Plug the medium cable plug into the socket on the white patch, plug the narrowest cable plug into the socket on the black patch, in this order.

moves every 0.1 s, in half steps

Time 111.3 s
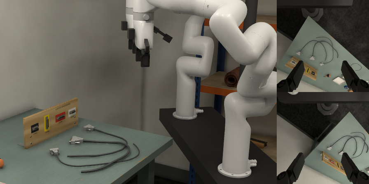C516 R498593739500600500520500402089e566550818 L507590659500600500520500402089e597558615

hold
R494506497500502500500 L500500500500484500500
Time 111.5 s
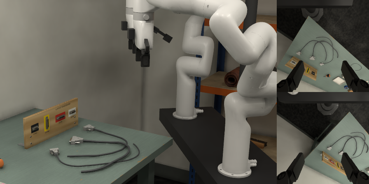C516 R498593739500600500520500402089e566550818 L507590659500600500520500402089e597558615

R486516492500506503500 L500500500500460500500
R472536483501512504500 L500500500500432500500
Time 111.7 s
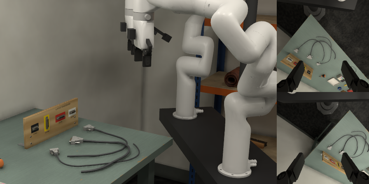C516 R496595738499600500517500401089e565550818 L507590659500600500537500407089e598558616

R458554472501520507500 L500500500500406500500
R446570466501524510500 L500500500500392500500e518486533
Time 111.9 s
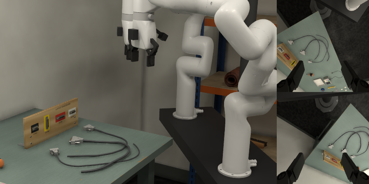C516 R492601735497600501510501400089e564550815 L507590659500600500567500425089e601556620

R441574463500526511468 L500500500500386500500e517488531
R439576462500528511500 L500500500500386500500e516490530
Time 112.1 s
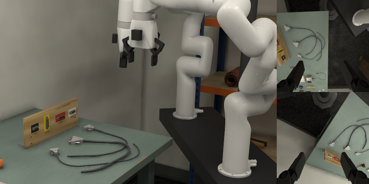C516 R486609731493600502500502400079e562550811 L507590659500600500591500458089e602555623

R441578463500528511500 L500500500500388500500e516490530
R441578463501528513500 L500502500500388500500e514492528
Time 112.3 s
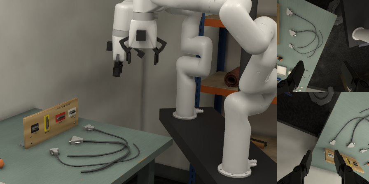C516 R480617727490599503491502400057e558550806 L507590659500600500600500496089e604554626

R441576463501528513500 L500500500500386500500e513492527
R441578460501528513500 L500500500500386500500e510494527
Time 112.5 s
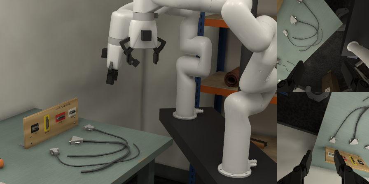C516 R474624723487599506481503402057e555551800 L507590659500600500594500535089e605553629

R441580463500528511500 L500500500500384500500e510494524
R442580465500526511500 L500500500500386500500e508496523
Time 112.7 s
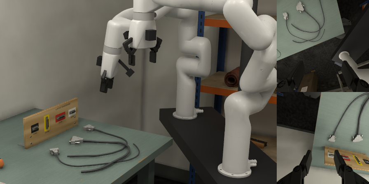C516 R470631721485599507474503404057e551553794 L507590659500600500579500561089e606552631

R442580465501526513500 L500500500500386500500e507496521
R446584466501528513500 L500500500500386500500e507496518
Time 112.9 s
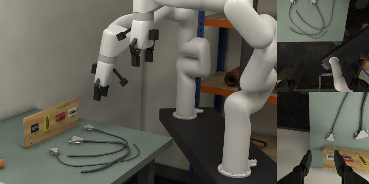C516 R462641716481598510462502407057e547556788 L507590659500600500540500592089e607552633

R452582466499526513500 L500500500500386500500
R459574473499520510500 L500502500500388500500
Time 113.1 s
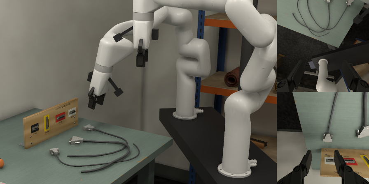C516 R458649713479597512454501411057e543559781 L507590659500600500501500600089e607552635

R467566479 L500500500500386500500
R479550487 L500498500500398500500
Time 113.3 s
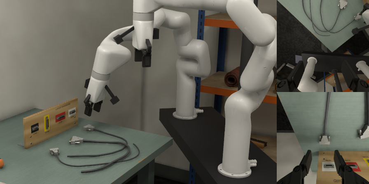C516 R455656711478597513452501412057e540563777 L507590659500600500463500593089e608551638

R489532494 L499498501500418500500
R494516497 L500498500500448500500
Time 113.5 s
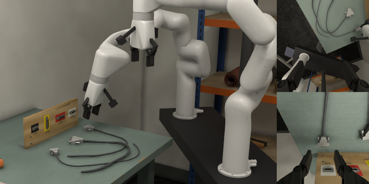C516 R454658711478597512452500412057e539564776 L507590659500600500440500580089e608551639

L500500497500476500500
R500502500 L500502500
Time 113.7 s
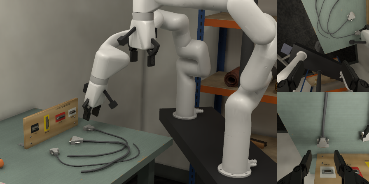C516 R454659711478597512452500412057e538565775 L507590659500600500436500576089e608551640

hold
hold
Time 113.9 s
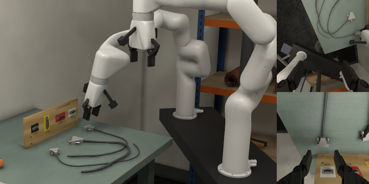C516 R454659711477597512452500412057e538565775 L507590659500600500435500576089e608551640

R500510500
R500522500
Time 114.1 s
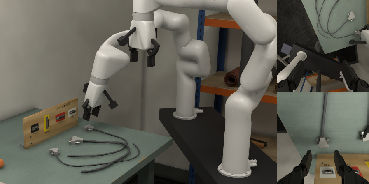C516 R454659711477597512452500412057e538565775 L507590659500600500436500576089e608551640

R500542500
R499548499
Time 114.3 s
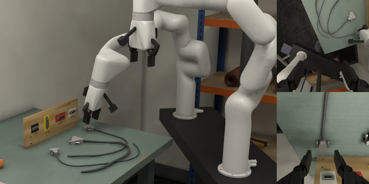C516 R454664711477597512452500412057e538566774 L507590659500600500436500577089e608551640

R499546499
R499538501
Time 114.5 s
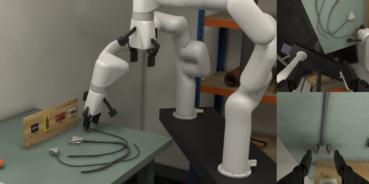C516 R454668711478597512452500412057e536567773 L507590659500600500436500577089e608551640

R500526500
R500516500
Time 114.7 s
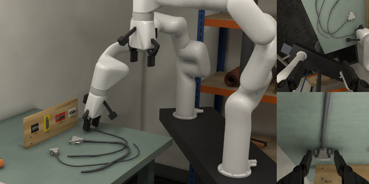C516 R454671711478597512452500412057e536568772 L507590659500600500436500577089e608551640

R500506500
hold
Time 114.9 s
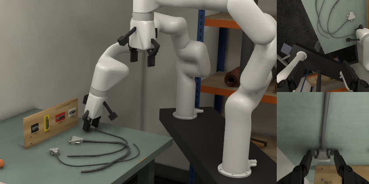C516 R454672711477597512452500412057e536568772 L507590659500600500436500577089e608551640

hold
R499498499500500500460
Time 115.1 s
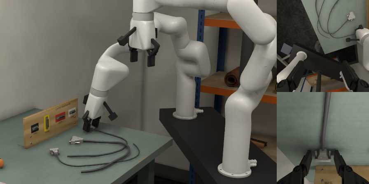C516 R454672711477597512452500412057e536568772 L507590659500600500436500577089e608551640

R499498499500500500460
R500500500500500500460
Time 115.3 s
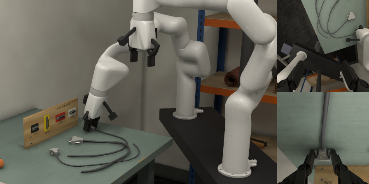C516 R454671711477597512452500412040e536568772 L507590659500600500436500577089e608551640

R501502501500500500460
R500502500500500500490
R500502500500500500490
R500502500500500500490
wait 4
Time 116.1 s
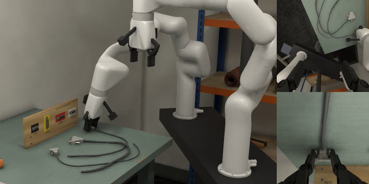C516 R454671711477597512452500412040e536568772 L507590659500600500436500577089e608551640

R500490500
R500474500
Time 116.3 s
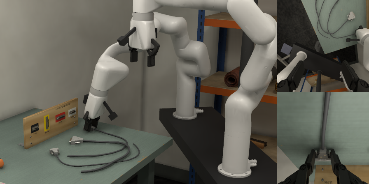C516 R454671711478597513452500412040e536568772 L507590659500600500436500577089e608551640

R494448497
R489430494
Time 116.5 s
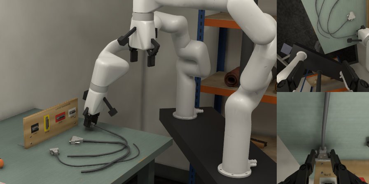C516 R453665711477597512452500412040e536567773 L507590659500600500436500577089e608551640

R482432493
R477448492
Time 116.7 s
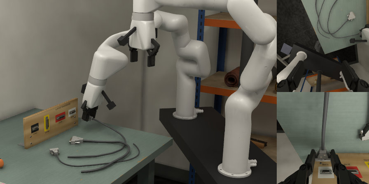C516 R451658710477597512452500412040e537566774 L507590659500600500436500577089e608551640

R477468494
R482484499
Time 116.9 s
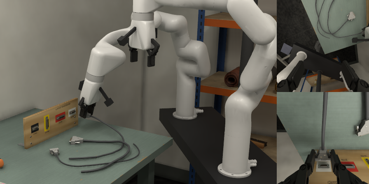C516 R449655709477597512452500412040e536566774 L507590659500600500436500577089e608551640

R489496500
R493500501
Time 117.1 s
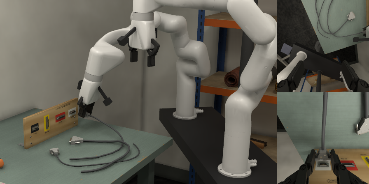C516 R448655709477597512452500412040e535567774 L507590659500600500436500577089e608551640

hold
hold
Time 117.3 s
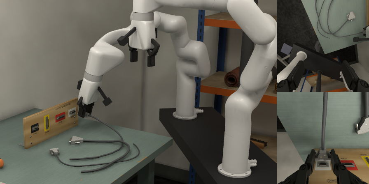C516 R448655710477597512452500412040e535567774 L507590659500600500436500577089e608551640

hold
hold
R493500504e501502496
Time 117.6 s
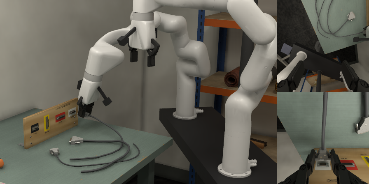C516 R448655710477597512452500412040e535567774 L507590659500600500436500577089e608551640

R486500508e499504496
R480500511499500499500e494504497
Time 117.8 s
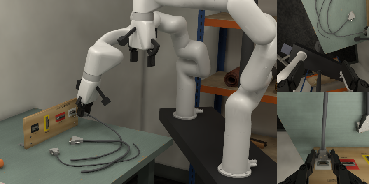C516 R447655710477597512452500412040e535567773 L507590659500600500436500577089e608551640

R482500510
R482500510
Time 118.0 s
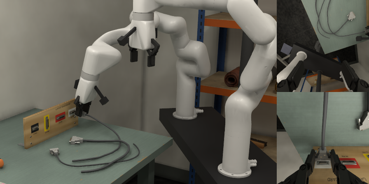C516 R444655712478597512452500412040e535568773 L507590659500600500436500577089e608551640

R486500508
R490500504
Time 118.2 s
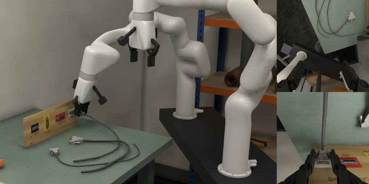C516 R443655713478597512452500412040e534568773 L507590659500600500436500577089e608551640

R494498503
R496500501
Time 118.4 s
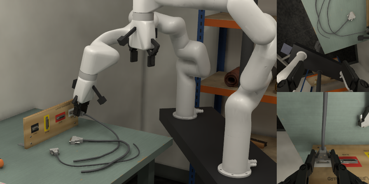C516 R442655713478597512452500412040e533568773 L507590659500600500436500577089e608551640

R496500504
R494500503
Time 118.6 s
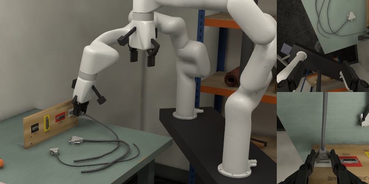C516 R442655713478597512452500412040e533568773 L507590659500600500436500577089e608551640

R494500506501500501500
R490498510
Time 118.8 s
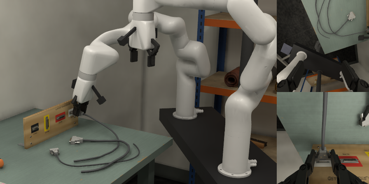C516 R442655713478597512452500412040e533568773 L507590659500600500436500577089e608551640

R487498513
R483498514501502501500
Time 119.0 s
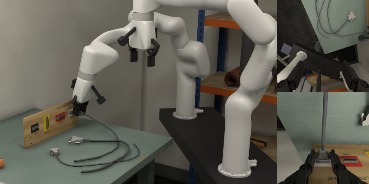C516 R441655713478597512453500412040e533568774 L507590659500600500436500577089e608551640

R480498517
R477496520
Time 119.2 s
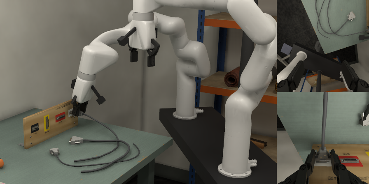C516 R441655713478597512453500412040e533569773 L507590659500600500436500577089e608551640

R476496521501504504500
R475496523
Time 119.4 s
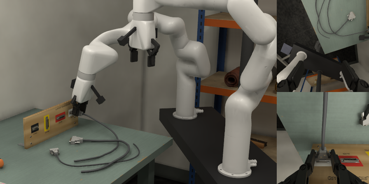C516 R441655713478597512452500412040e533569774 L507590659500600500436500577089e608551640

R473496524
hold
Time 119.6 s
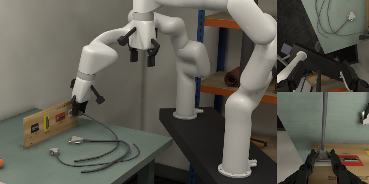C516 R440655714478597512452500412040e532569773 L507590659500600500436500577089e608551640

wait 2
R477496523
R476494524
R475494525503504506500
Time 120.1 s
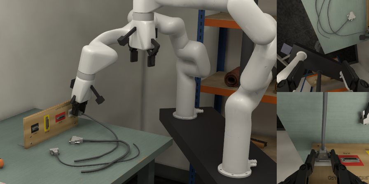C516 R440655714478597512452500412040e532569774 L507590659500600500436500577089e608551640

R473494527
hold
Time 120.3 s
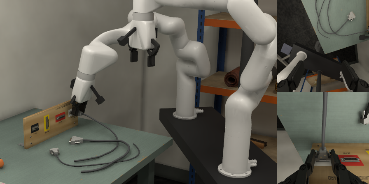C516 R440655714478597512452500412040e532569773 L507590659500600500436500577089e608551640

hold
R484496516501502501500
R494498506
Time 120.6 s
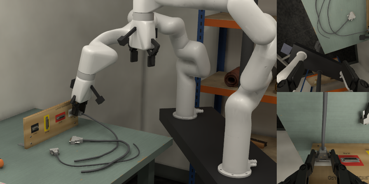C516 R440655714478597512452500412040e532569774 L507590659500600500436500577089e608551640

R500500500500500500500
R504500496
R506500494
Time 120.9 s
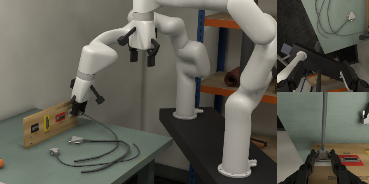C516 R440655714478597512452500412040e532569774 L507590659500600500436500577089e608551640

hold
hold
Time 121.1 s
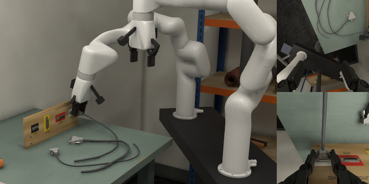C516 R440655714478597512452500412040e532569773 L507590659500600500436500577089e608551640

R501500499
R499500501500500500517
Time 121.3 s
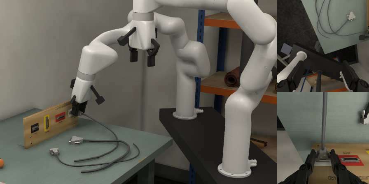C516 R440655714478597512452500412040e532569773 L507590659500600500436500577089e608551640

hold
hold
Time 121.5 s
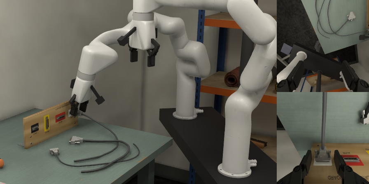C516 R440655714477597512452500412057e532569773 L507590659500600500436500577089e608551640

hold
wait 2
R503486503 L490508499500494500500
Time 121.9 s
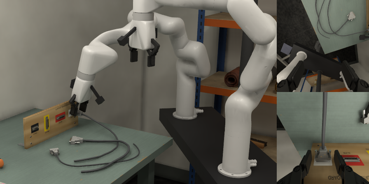C516 R440655714477597512452500412057e532569773 L507590659500600500436500577089e608551640

R507468507 L476518496503488500500
R511442525 L452536491504478499500
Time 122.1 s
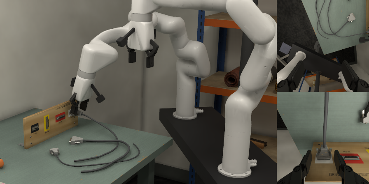C516 R441652714477597512452500412057e533568775 L505592659500600501433500574089e607551640

R518434547 L435548486507468499500
R521430569 L422558484508462497500
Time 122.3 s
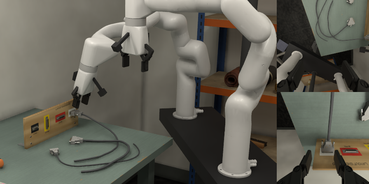C516 R442646719477597512452500412057e536564779 L499596658501600503426499567089e602550643

R524432583 L418562483510460499500
R527440592 L417562484508460500500
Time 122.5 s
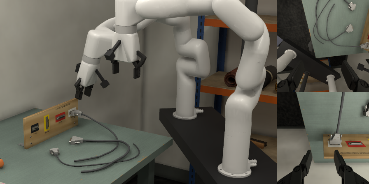C516 R445639727477597512452499412057e541559785 L491602656501600506417498555089e595550646

R524446595 L418562486508460500460
R524452598 L418562483508460500500
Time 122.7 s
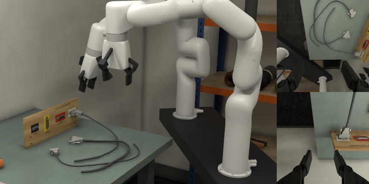C516 R447633736477597512452499412057e545555792 L482609655501600509410497543086e588550648

R524454598 L417564482508460500500
R525456599 L417566484508460500500
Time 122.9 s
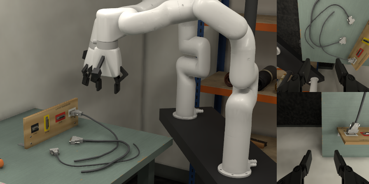C516 R450629746477597512452499412057e550552800 L474615653500599511405497530053e581552651

R523460593 L417564484510460501500
R518468581 L418564483508460500500
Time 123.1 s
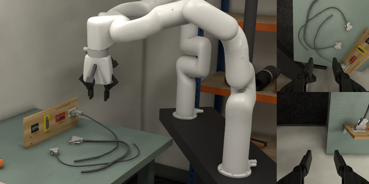C516 R452624756477597512452499412057e555550806 L466622651499599514402496517049e573554653

R514474568 L418564483510458499500e422536521
R510484544 L419566487510460499500
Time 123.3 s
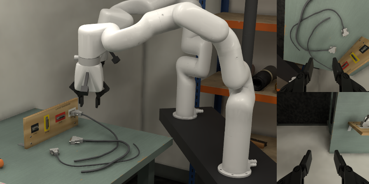C516 R454622763477597512452499412057e559550811 L458628650498598517400497503049e564558655

R507490527 L419566484508460500500
R504496510 L419568487510460501500
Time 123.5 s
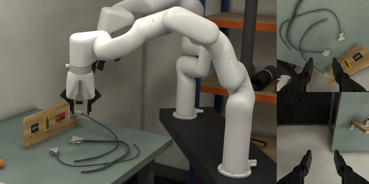C516 R454620766477597512452500412057e560550812 L450635648496598519401498489049e557562656

R501498504 L421570486508460500500
L426572486508462500500
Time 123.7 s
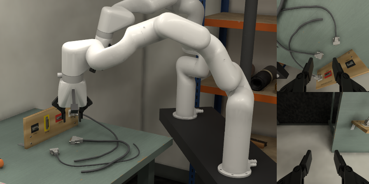C516 R455620767477597512452500412057e561550813 L442642647494597522403499475049e549568656

L428570487507466501500
L443566489504478501500
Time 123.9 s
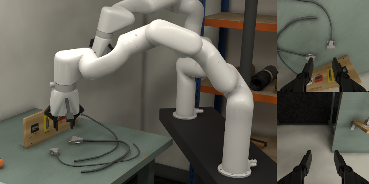C516 R455620767477597512452500412057e561550813 L435649645491597523407501463049e543574655

L453558493
L473544496
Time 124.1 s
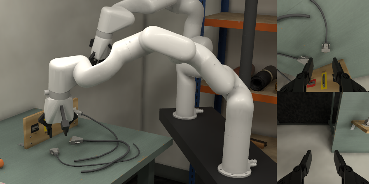C516 R455620767477597512452500412057e560550813 L430655644490597523409501459049e539579655

L486528497
L494512500
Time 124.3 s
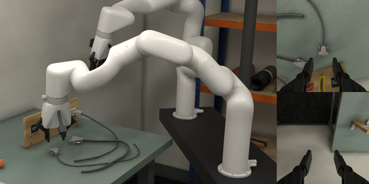C516 R455620766477597512452500412057e560550813 L428658644490597523409501459049e537581654

hold
hold
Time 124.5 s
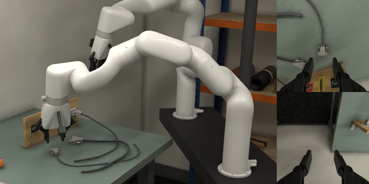C516 R455620766477597512452500412057e560550813 L428659644490597523409500460049e537581654

hold
hold
L501510499
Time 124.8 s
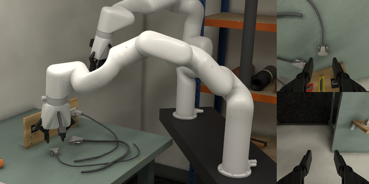C516 R455620766477597512452500412057e560550813 L428659644490597523409500460049e537581654

L500522500
L500540500
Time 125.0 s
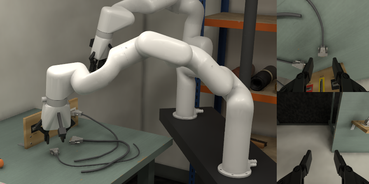C516 R455620766477597512452500412057e560550813 L428661644490597523409500459049e537582654

L500546500
L501546499
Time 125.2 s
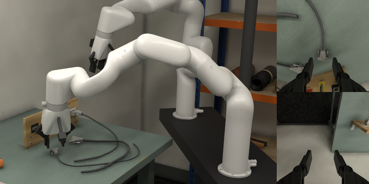C516 R455620766477597512452500412057e560550813 L428664644490597523409500460049e536583655

L499534501
L500524503
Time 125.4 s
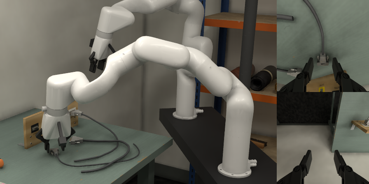C516 R455620766477597512452500412057e560550813 L428669644490597523409500460049e535584655

L500516500
hold
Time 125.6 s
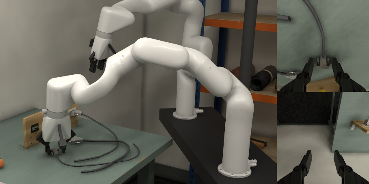C516 R455620766477597512452500412057e560550813 L428671644490597523409500459049e535585655

L499500501
L500500500
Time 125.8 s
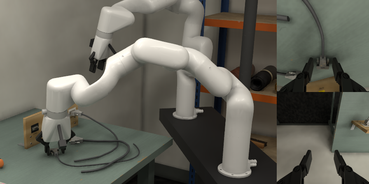C516 R455620766477597512452500412057e560550813 L428671644490597523409500459049e535585655

L500500500500500500460
L500500500500500500460
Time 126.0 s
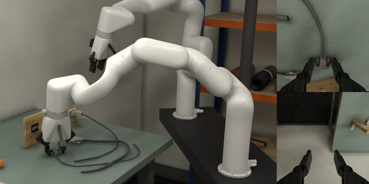C516 R455620766477597512452500412057e560550813 L428671644490597523409500460046e535585655

L500500500500500500460
L500500500500500500468
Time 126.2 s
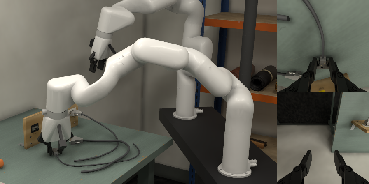C516 R455620766477597512452500412057e560550813 L428671644490597523409500459032e535585655

hold
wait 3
L500490500500498500500
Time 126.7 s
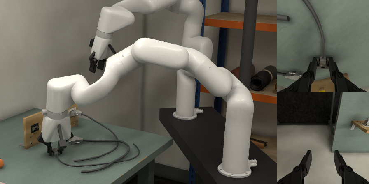C516 R455620766477597512452500412057e560550813 L428671644490597523409500459032e535585655

L500478500500494500500
L497464503500482500500
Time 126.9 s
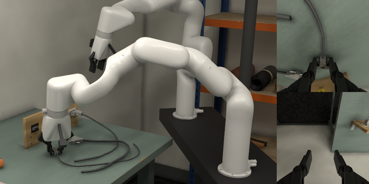C516 R455620766477597512452500412057e560550813 L428669644489597523409500458032e535584655

L497460508500470500500
L494462517500462500500
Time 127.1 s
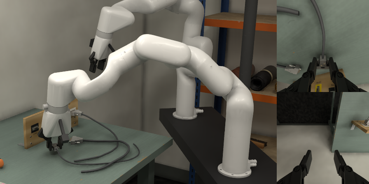C516 R455620766477597512452500412057e560550813 L428666645487597522414500449032e537582656

L493460518500460500500
L487464524500460500500
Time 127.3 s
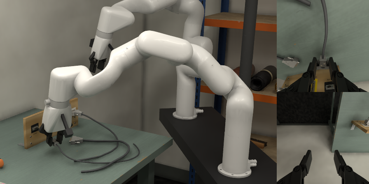C516 R455620766477597512452500412057e560550813 L427661647484597520422500437032e538580658

L486470528499460499500
L483478534499460499500
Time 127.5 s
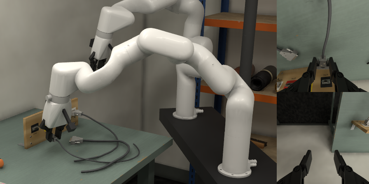C516 R455620766477597512452500412057e560550813 L426658650481597518432500427032e539579660

L480482534499462499500
L480488528500468500500
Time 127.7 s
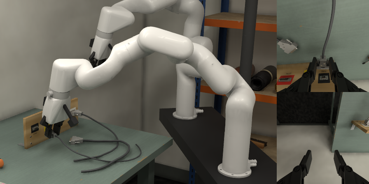C516 R455620766477597512452500412057e560550813 L424656653480597515442500418032e540579663

L480494525500476500500
L482496518499486501500
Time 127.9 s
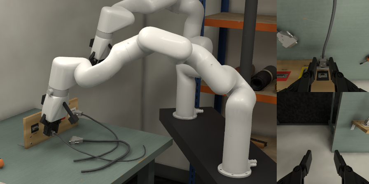C516 R455620766477597512452500412057e560550813 L422656655478597513450500413032e539581665

L484498516
L489500508
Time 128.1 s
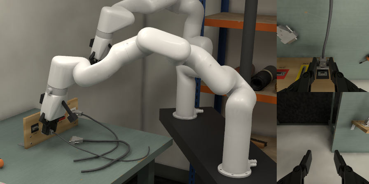C516 R455620766477597512452500412057e560550813 L420655657478597512452500412032e538582665

hold
hold
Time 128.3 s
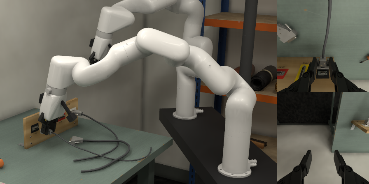C516 R455620766477597512452500412057e560550813 L419656658478597512452500412032e538583665

hold
L493498504
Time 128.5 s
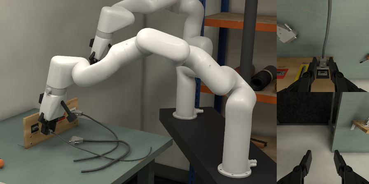C516 R455620766477597512452500412057e560550813 L419656658478597512452500412032e538583665

L486498508
L482500513501498499500
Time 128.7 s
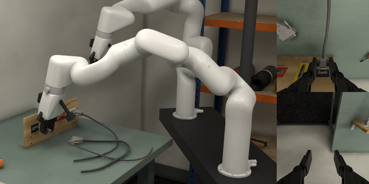C516 R455620766477597512452500412057e560550813 L417655659478597512452500412032e537584665

L482502513
L482500510501500501500
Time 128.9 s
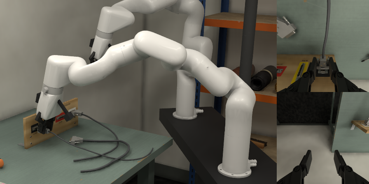C516 R455620766477597512452500412057e560550813 L416655660478597512453500412032e535586664

L484500507
L490500504
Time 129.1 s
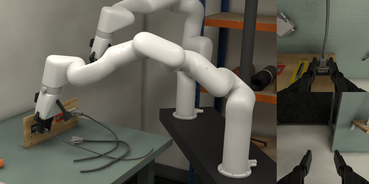C516 R455620766477597512452500412057e560550813 L414656660478597512452500412032e534588664

L493500504
L494498506
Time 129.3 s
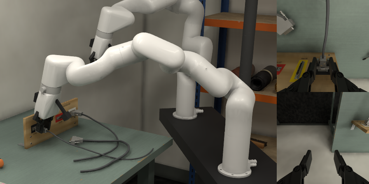C516 R455620766477597512452500412057e560550813 L414655661478597512452500412032e534589664

L496500501
L496500504
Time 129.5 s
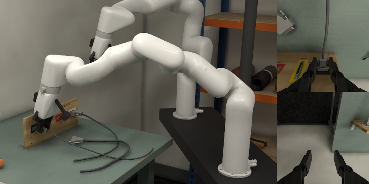C516 R455620766477597512452500412057e560550813 L413655661478597513452500412032e533589664

L494498506
L493498507500500503500
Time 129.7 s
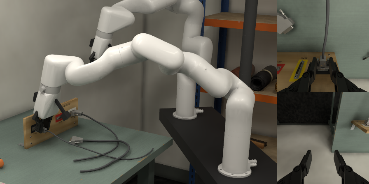C516 R455620766477597512452500412057e560550813 L413655661478597512452500412032e533590663

L492496508
L490494510501500504500
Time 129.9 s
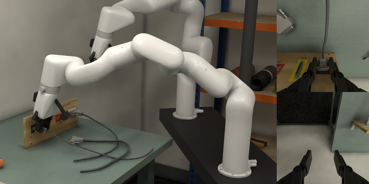C516 R455620766477597512452500412057e560550813 L413655661478597512452500412032e533590664

L487492513
L486492514
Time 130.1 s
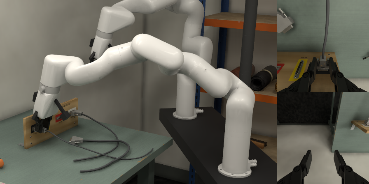C516 R455620766477597512452500412057e560550813 L413655661478597512452500412032e533590663

L484490516503500506500
L484490516
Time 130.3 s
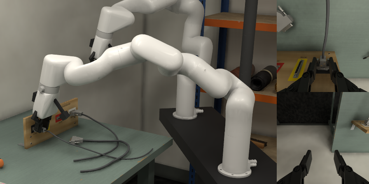C516 R455620766477597512452500412057e560550813 L412655662477597512453500412032e532591663

L487490516
hold
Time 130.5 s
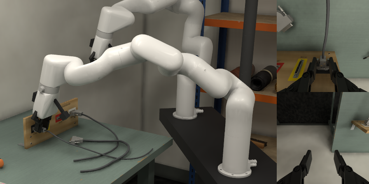C516 R455620766477597512452500412057e560550813 L412655662477597512453500412032e532591663

hold
L493494510501502504500
L497498503501502501500
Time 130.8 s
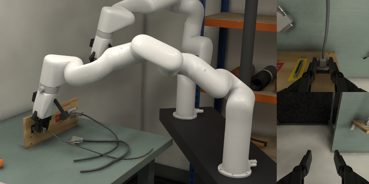C516 R455620766477597512452500412057e560550813 L412655662477597512453500412032e532591663

L500500500500500500500
L503502497499500499500
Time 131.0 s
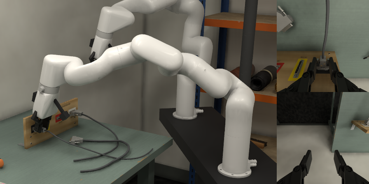C516 R455620766477597512452500412057e560550813 L412655662477597513452500412032e532591663

hold
R500500500
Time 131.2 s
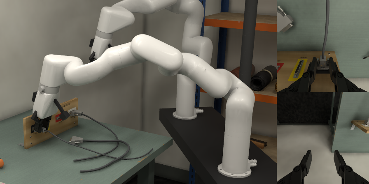C516 R455620766477597512452500412057e560550813 L412655662477597512453500412032e532591663

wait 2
L501502499
L500500500500500500516
hold
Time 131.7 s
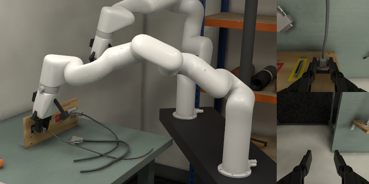C516 R455620767477597512452500412057e560550813 L412655662477597512453500412032e532591663

hold
hold
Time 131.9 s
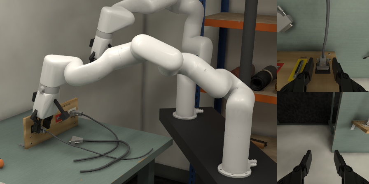C516 R455620767477597512452500412057e560550813 L412655662477597512453500412048e532591663

L500496500
L503484500
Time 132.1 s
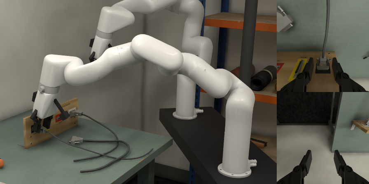C516 R455620767477597512452500412057e560550813 L412655662477597512453500412048e532591663

L507468496
L521440487
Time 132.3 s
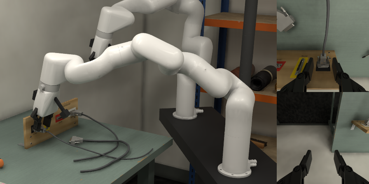C516 R455620767477597512452500412057e560550813 L413652662477597512453500412048e533590663

L540422477
L557414469
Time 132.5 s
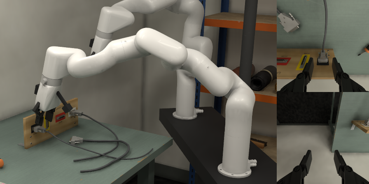C516 R455620766478597512452500412057e560550813 L415647660477597512453500412048e537584663

L565424466e557428506
L565446466
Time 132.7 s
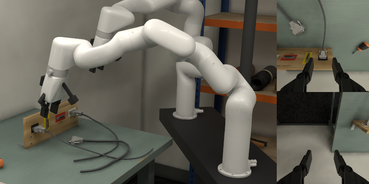C516 R455620767478597512452500412057e560550813 L423637656477597512453500412048e543576664

L555458470
L541474479
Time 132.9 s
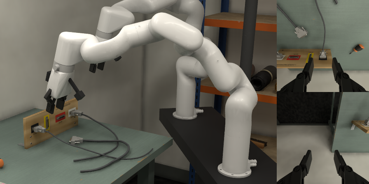C516 R455620767478597512452500412057e560550813 L428632653477596512452500412048e548570664

L527488487
L511494497
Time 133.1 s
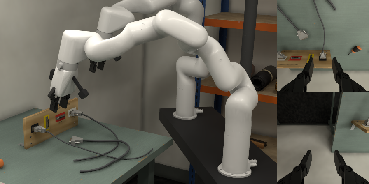C516 R455620766477597512452500412057e560550813 L431631652477596512453500412048e551568663

hold
hold
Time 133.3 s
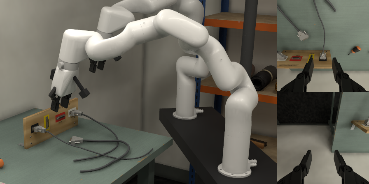C516 R455620766477597512452500412057e560550813 L432630651477597512453500412048e551568663

L500502500
hold
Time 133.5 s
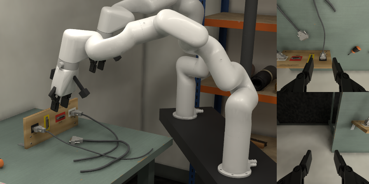C516 R455620766477597512452500412057e560550813 L432630651477597512453500412048e551568663

L500500500
hold
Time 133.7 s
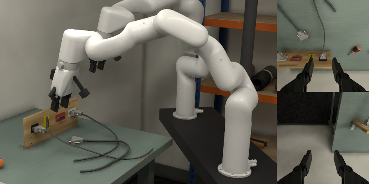C516 R455620767477597512452500412057e560550813 L432630651477597512453500412048e551568663

hold
hold
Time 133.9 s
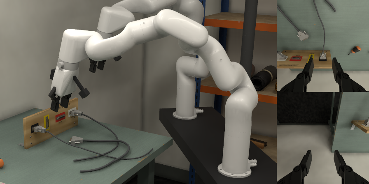C516 R455620767477597512452500412057e560550813 L432630651477597512453500412048e551568663

hold
hold
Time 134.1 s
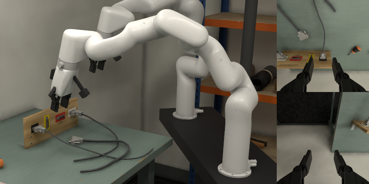C516 R455620767477597512452500412057e560550813 L432630651477597512453500412048e551568663

hold
hold
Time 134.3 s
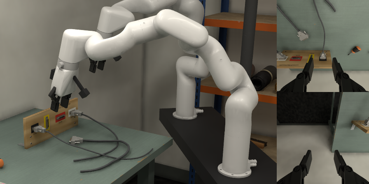C516 R455620767477597512452500412057e560550813 L432630651477597512453500412048e551568663

done
